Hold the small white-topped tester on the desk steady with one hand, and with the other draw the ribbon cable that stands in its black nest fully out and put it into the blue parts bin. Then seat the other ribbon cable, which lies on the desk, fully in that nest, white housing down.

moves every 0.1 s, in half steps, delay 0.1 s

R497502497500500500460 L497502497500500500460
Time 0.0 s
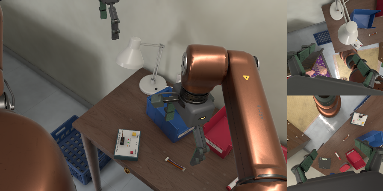C546 R530645350500600500464500593138e533592264 L473635469500600500536500407138e386581440

R494510503500504503460 L490506493499500499460
R487522509498512507460 L482516484499502499460
R478544520495524515460 L469532472494504497460
R466564531493536522460 L458548460493508495460
R459586544493546531460 L446564447489510494460
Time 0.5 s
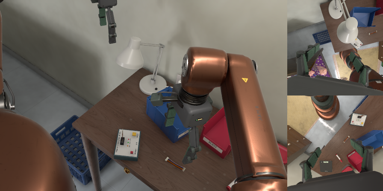C546 R528649353494600499472500596111e534594266 L471638466501600499534498406113e383584442

R450602552496556537500 L439578434487512495460
R445612559500562541500 L441588421487514495460
R444618560502566544500 L450596413487516498460e468626527
R444620560508566544500 L470600405490518501465
R444620560512566543500e518618484 L491600402493520504500
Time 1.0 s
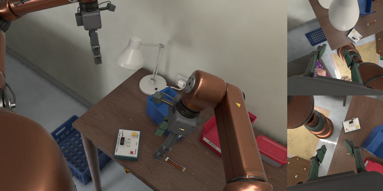C546 R516674367463593507521501598075e538617274 L460658450505599490524489403063e370623454

R447610557517562539500 L511590406497520506500
R454596550517556533500 L522578417500518506500
R458584546519550529500 L526566430501516504500
R463578542520546525500 L527558440503514503500e558316454
R466576540520544522500 L531552445503512503500
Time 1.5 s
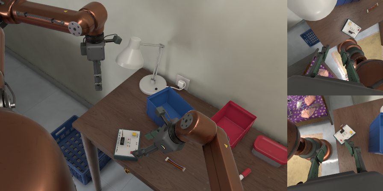C546 R506696378450579535559501581075e540639267 L465675433499599490511490401046e374607451

R466574540520542519500 L538552444504512502500
R464576541522540518500 L548556437504514502500
R463584548523540517500 L560568429507516502500e664400439
R460584551519534515500 L564576422508518503500e672450456
R460576551514524509500 L569578418508518503500e668494473
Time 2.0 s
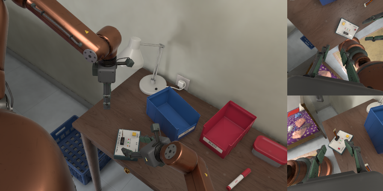C546 R499711387453566559578501562075e539654262 L474687421495600494502494400046e394579439

R467560544 L564572422507518505500e649526488
R475544534504506499500 L555562433504516502500e625536491
R482528522 L543548447503512500500e597536493
L531534460501508499500e567534499
L521520475501504499500e544532503
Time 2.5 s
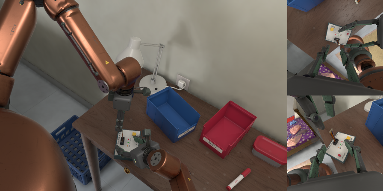C546 R493722396456562566583500555075e534666267 L487701405491600501490500401046e425582435

hold
hold
hold
hold
hold
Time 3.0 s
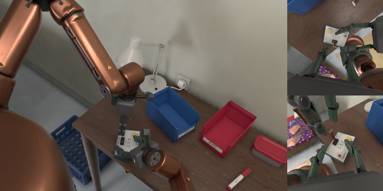C546 R493722396457562566583500555075e534666267 L488702404491600501489500401046e427584436

L499502499
L497502497
R497502497 L496504496
hold
hold
hold
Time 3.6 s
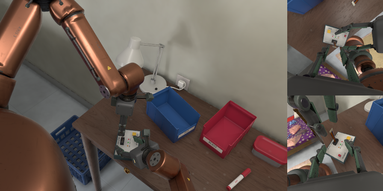C546 R493722395457562566583500555075e534666267 L488703404491600501489500401046e427584436

R494510508 L490508509499504493500
R489522515 L481516518498508483500
R488532519500498500500 L466528531496514472500
R491534514 L456536541492520461500
R494532505 L445544553486524453500e337566565
R497530500 L440550556483526443500e305586557
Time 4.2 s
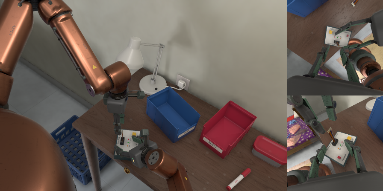C546 R492727398456562565583500556075e532669270 L484707408505600498482499402046e413588443

R497526500 L441550549479524435500e286606539
R499530499 L449544533477518431500e288622515
R499532499 L470528514480504434500e323620494
L487514495483492440500e356622480
L505504476485484446500e381644471
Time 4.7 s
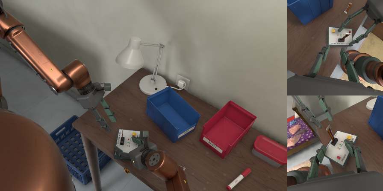C546 R492728399455560566583500556076e531672269 L473716418548585481466498406046e366613450

Re493512510 L516496461486480450500e389680456
L526490452491476451500e403706439
L532488449493474454500e425712422
L537494452496476457500e449710406
L538504465497482467500e482670421
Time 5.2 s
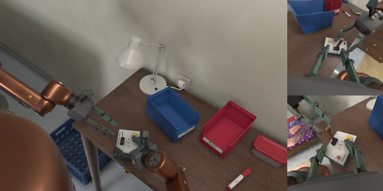C546 R492728399455560566583500556076e531673269 L477715409581557486483500401046e337660433

R496532498 L538516479498490480500e513622452
L533522491e533572489
L528524498e539544507
L518518499
hold
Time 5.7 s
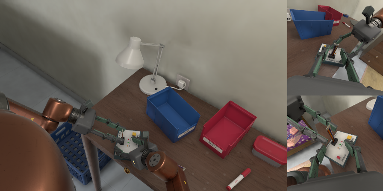C546 R492728399455560566583500556076e531673269 L485718404588547491490501401046e338677425

hold
hold
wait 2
L497502503
L497502506
hold
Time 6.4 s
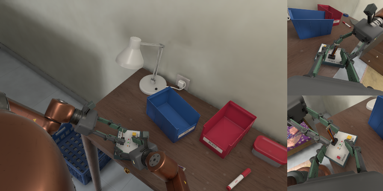C546 R492728399455560566583500556076e531673269 L486719404588547491490501401046e340678426

hold
hold
L501504501500500500460
R496534498 L501506501500500500460
R497536500 L501506501500500500460
L501506501500500500461
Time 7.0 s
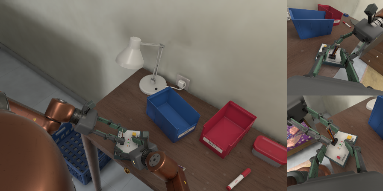C546 R492728399455560566583500556076e531673269 L486719405588547491490501401036e340678426

hold
hold
hold
hold
hold
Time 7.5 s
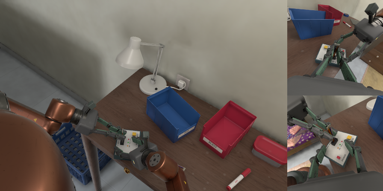C546 R492728399455560566583500556077e531673269 L486719405588547492490501401013e340678426

L497494500
L497484500
L499474499
L500470500
L500472500
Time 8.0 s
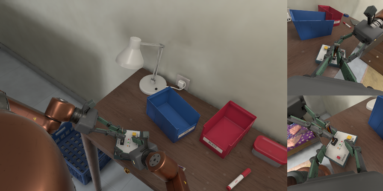C546 R492729399455560566583500556077e531673269 L486717405588547492490501401012e340677427

L500476500
hold
hold
L499502501
hold
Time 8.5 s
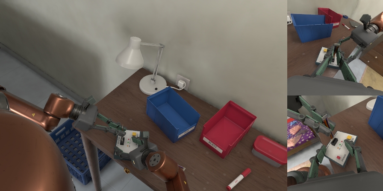C546 R492729399455560566583500556077e531673269 L486712405588547491490501401012e340674429

hold
R496534498 L508490503e529490528
R496530498 L522480504e550470554
R496526498 L543476515505506506500e587438591
R497524500 L561486528512514516500e617412612
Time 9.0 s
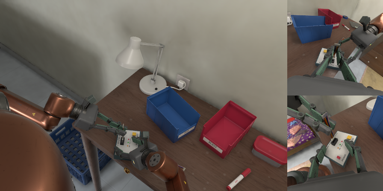C546 R492728399455560566583500556076e531673269 L487710405588547491490501401012e342672432

L572502548520520525500e640398613
L577518563527524529500e645398598
L572522564530524532500e643414575
L566512554530522535500e634438556
L559502538528520537500e631470539
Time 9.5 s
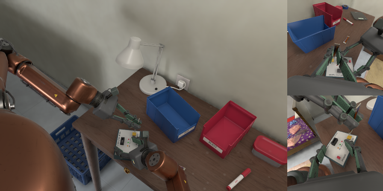C546 R492728399455560566583500556076e531672270 L503711414578562488475513404012e368653452

L556494522528520539500e633504527
L556486511528520542500e645520519
L555478501529518547500
L558470493535518550500
L563462491539518554500
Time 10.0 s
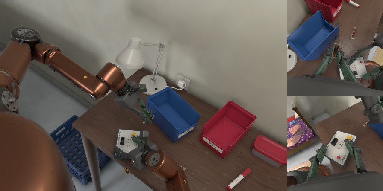C546 R492728399455560566583500556076e531672270 L516709420554584494456522413012e395650458

L568458494540518555500
L571460503542518557500
L574470516540520558500
L578482532537520558500e696454415
L577502551529520558500e669442409
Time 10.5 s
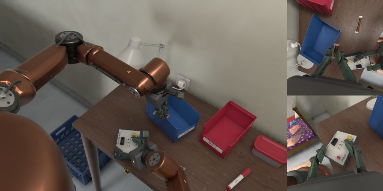C546 R492728399455560566583500556076e531672270 L530701420516598515434522428012e439647452

L574520565523520555500e657436399
L564552566516518547500e633458397
L551586559514514536500e606502400
L534612540510510520500e577544418
L516624523508506509500e543568441
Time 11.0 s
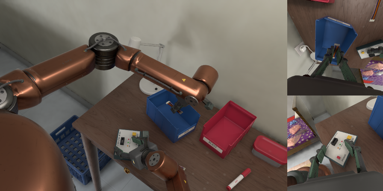C546 R492728399455560566583500556076e531672270 L546710432477592532419500441012e474638428

L504616510e523568460
L498602504e513560469
L497578503
L497558500
L497536500499500499500
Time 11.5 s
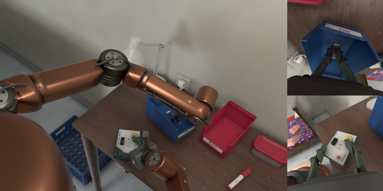C546 R492728399455560566583500556076e531672270 L548730434476590535418500443012e476648424

L497520500
hold
hold
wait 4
L496504498
hold
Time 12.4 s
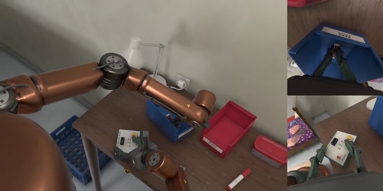C546 R492728399455560566583500556076e531672270 L548734434476591535418500443012e476650424

hold
hold
L499502501500500500530
hold
hold
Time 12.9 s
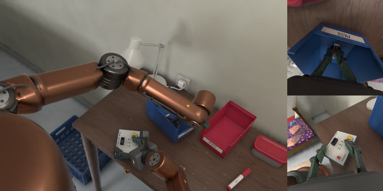C546 R492728399455560566583500556076e531672270 L547734434476591535418500443015e476650424

hold
L497502500
hold
L497498500
L497486500
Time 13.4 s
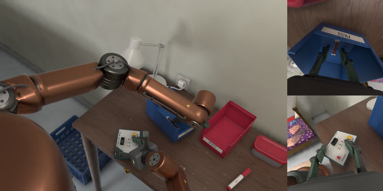C546 R492728399455560566583500556076e531672270 L548734434476591535418500443042e476650424

L497468500
L497444500
L499424501
L500402500
L503390492499496499500e509444498
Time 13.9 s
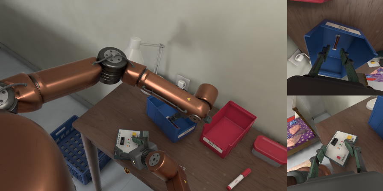C546 R492728399455560566583500556076e531672270 L548723434477591535418501443042e475645426

L518394470495488494500e521446481
L535416441489480488500
L546462411484470485500
L541502391484466482500
L516532382485468484500
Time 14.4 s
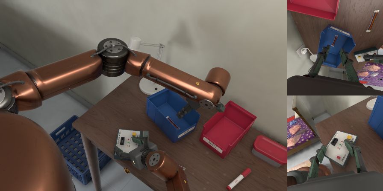C546 R492728399455560566583500556076e531672270 L554705423479594526426502433042e477635425

L487542379488472487500
L458546384489476491500e496532504
L444548389492480494500
L436550398493484498500
L439554410494486500500
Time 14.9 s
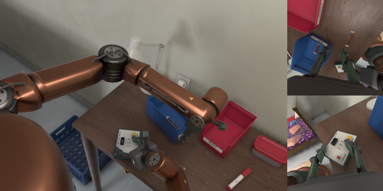C546 R492728399455560566583500556076e531672270 L548715395484598515441502419042e476642425

L452558433494490500500
L469562458
L485556481
L495542494499498501500
L499524501
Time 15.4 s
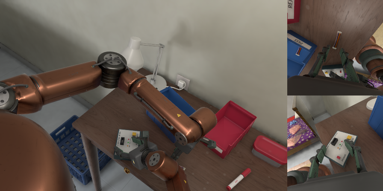C546 R492728399455560566583500556076e531672270 L541725386483598512445501416042e475649425

hold
hold
L497502500
hold
L497506500500500500489
L499520499500502500500
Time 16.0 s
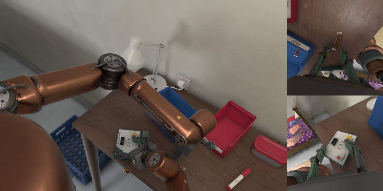C546 R492728399455560566583500556076e531672270 L541727386483598512446500416042e475651424

L499536499
L499544499
L499544499
L499536501
L497528500
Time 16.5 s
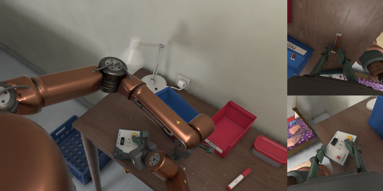C546 R492728399455560566583500556076e531672270 L541734385482598512445500416031e475655423

L499516501499502499500
hold
hold
L499508499500500500469
hold
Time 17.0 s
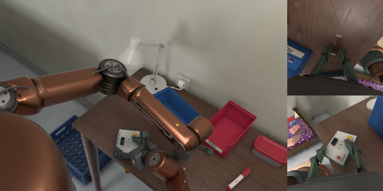C546 R492728399455560566583500556076e531672270 L541736385483598512444500417031e475656423

L499506501
L500506503
hold
hold
hold
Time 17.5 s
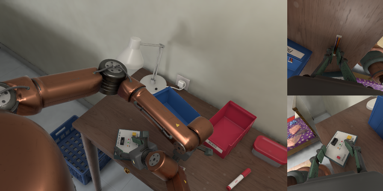C546 R492728399455560566583500556076e531672270 L541736385483598512444500417012e475656423

hold
hold
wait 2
L497486503e507488496
L497466503e506478500
L496438504500500497500e501466510
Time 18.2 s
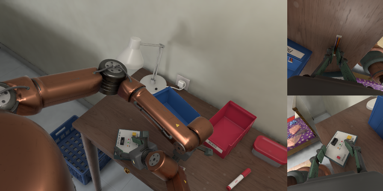C546 R492728399455560566583500556076e531672270 L541735385483598512444500417012e475654423

L494422511500496494500e494460520
L483416535501488483500
L471418562500478470500
L457428589496470455500
R496524498 L446442601492466444500
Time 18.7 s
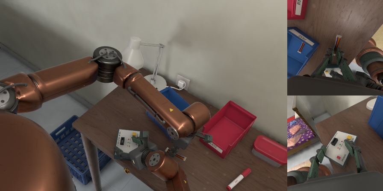C546 R492728399455560566583500556076e531672270 L539720390492599512450506414012e468646432

L438466598486466440500
L433488586479468438500
L432506571472472437500
L432518559467474435500
L437522544469476439500e309500526
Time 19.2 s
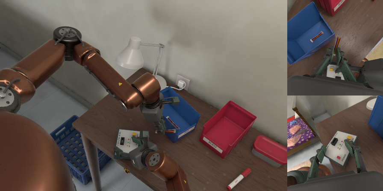C546 R492728399455560566583500556076e531672269 L525712411538592502480510403012e417645458

L442522534471480445500
L447518525477482451500
R499524499 L447516516479486457500
L447512508483488461500e402532482
L449510504484490465500e410534479
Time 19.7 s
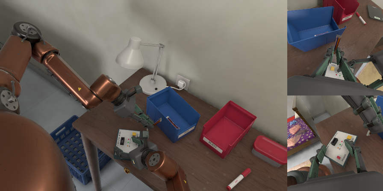C546 R492728399455560566583500556076e531672270 L514715417568573494495497400012e389645459

L449508501486492467500e409548472
L444506495487494468500e400564462
L433498486489496470500e389576447
L427492477488498473500
L420486473488500473500
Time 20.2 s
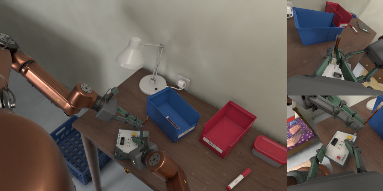C546 R492728399455560566583500556076e531672269 L502715415584553491498487401012e366653452

L414484465488502473500
L414488465490504474500
L433510472492504480500
L461532484495502486500
L486546494
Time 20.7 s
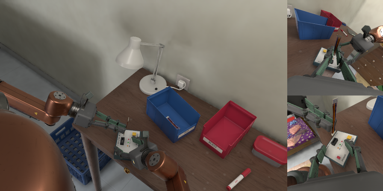C546 R492728399455560566583500556076e531672270 L485711407592536486492480402012e337669429

L497542500
L501526501
hold
hold
hold
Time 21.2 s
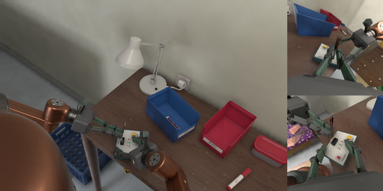C546 R492728399455560566583500556076e531672270 L483718407593533485491480402012e334677421

L499508499
L499512499
L500516500
L499514501
L499512501
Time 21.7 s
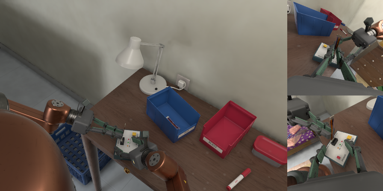C546 R492728399455560566583500556076e531672270 L483719406593533485492480402012e334678420

L499510501
hold
hold
L501504501
hold
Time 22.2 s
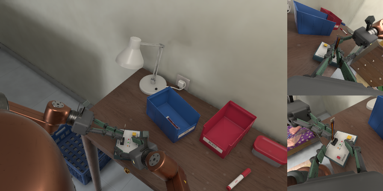C546 R492728399455560566583500556076e531672270 L483721406593533485491480402012e334679420

L504504502
L504504502
L506504500
hold
L503502503
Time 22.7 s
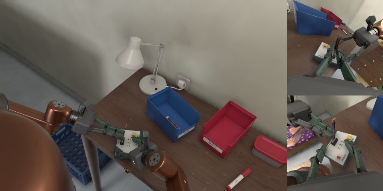C546 R492728399455560566583500556076e531672270 L484721407593533485492480402012e336680421

hold
L501502504
L501502504
L500504506501500499500
L500504506503500497500
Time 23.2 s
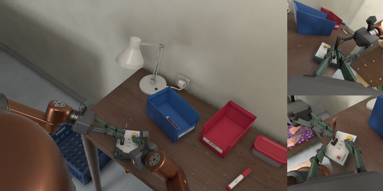C546 R492728399455560566583500556076e531672270 L484721407593533485491479403012e336679421

L498506504506500492500
L497508503509498489500
L494510500512498486500
L493512498515496484500
L493514498515498484500
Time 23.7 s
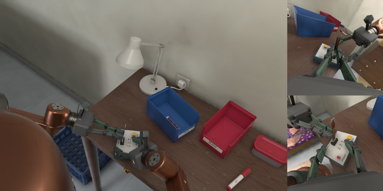C546 R492728399455560566583500556076e531672270 L484721407595527487490486401012e333687411

L493514498513498485500
L496510498
L497508500504498496500
hold
hold
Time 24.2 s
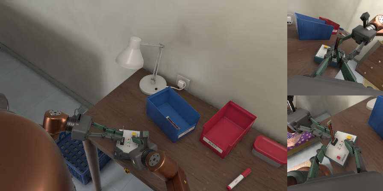C546 R492728399455560566583500556076e531672270 L483723406597520489490493401012e332694400

hold
L499510501
L499516501
L497522500
L497524500
L497524500
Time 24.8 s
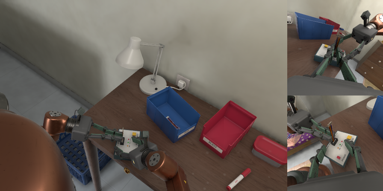C546 R492728399455560566583500556076e531672270 L483725406597520489490493401012e332696397

L499522501
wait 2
L500522500
hold
R496524498
hold
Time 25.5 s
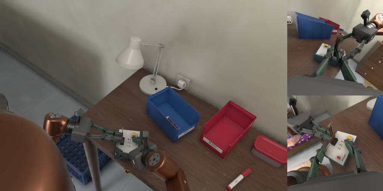C546 R492728399455560566583500556076e531672270 L483725406598518489490493401012e332697395

hold
L497516500
L497510500
L497506500
R499524499 L497500500
hold
L497500500
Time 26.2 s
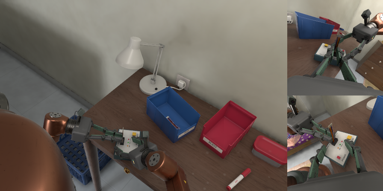C546 R492728399455560566583500556076e531672270 L483725406597520490491493401012e332696397

hold
hold
R497518497497502497506 L497500500500500500533
R497514497499500499500 L496500501
R497508497 L486496502
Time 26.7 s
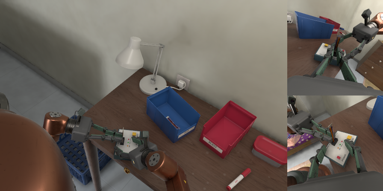C546 R492729399455560566583500556079e531672269 L483725406597520490491493401015e332695398

R499502496500500500500 L473492503
L457486504
R499498496 L446480503
R497484497 L436468504
R502466496 L433458504e457454480
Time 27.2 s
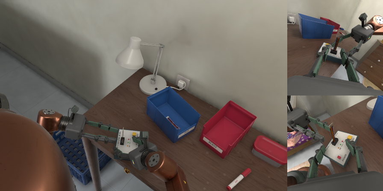C546 R492728398455560566583500556082e531672269 L474721407597521489491493401045e324689394

R508444485 L436454504
R517434471 L445458505
R526430457 L457468504
R530438450 L472478502
R526452454 L483490499
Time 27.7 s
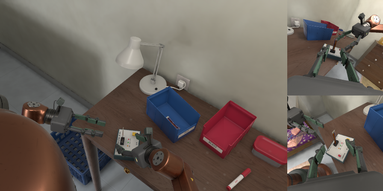C546 R496714392456560566583500556082e536663262 L463712409597521489491493401045e316678388

R518466467e508482471
R509484481
R503494492
hold
hold
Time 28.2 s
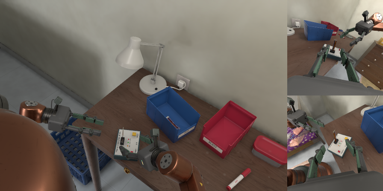C546 R499710388455560566583500556082e538659258 L462712409597520489491493401045e315678387

hold
hold
hold
L499500499
hold
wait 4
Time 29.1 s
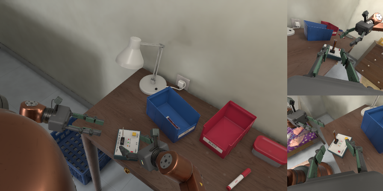C546 R499710388455560566583500556082e538659258 L462711408597520489491493401045e315678388

hold
hold
hold
hold
hold
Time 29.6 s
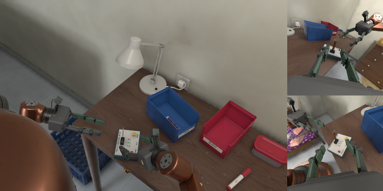C546 R499710388455560566583500556082e538659258 L462712408597521489491493401045e315678388

done
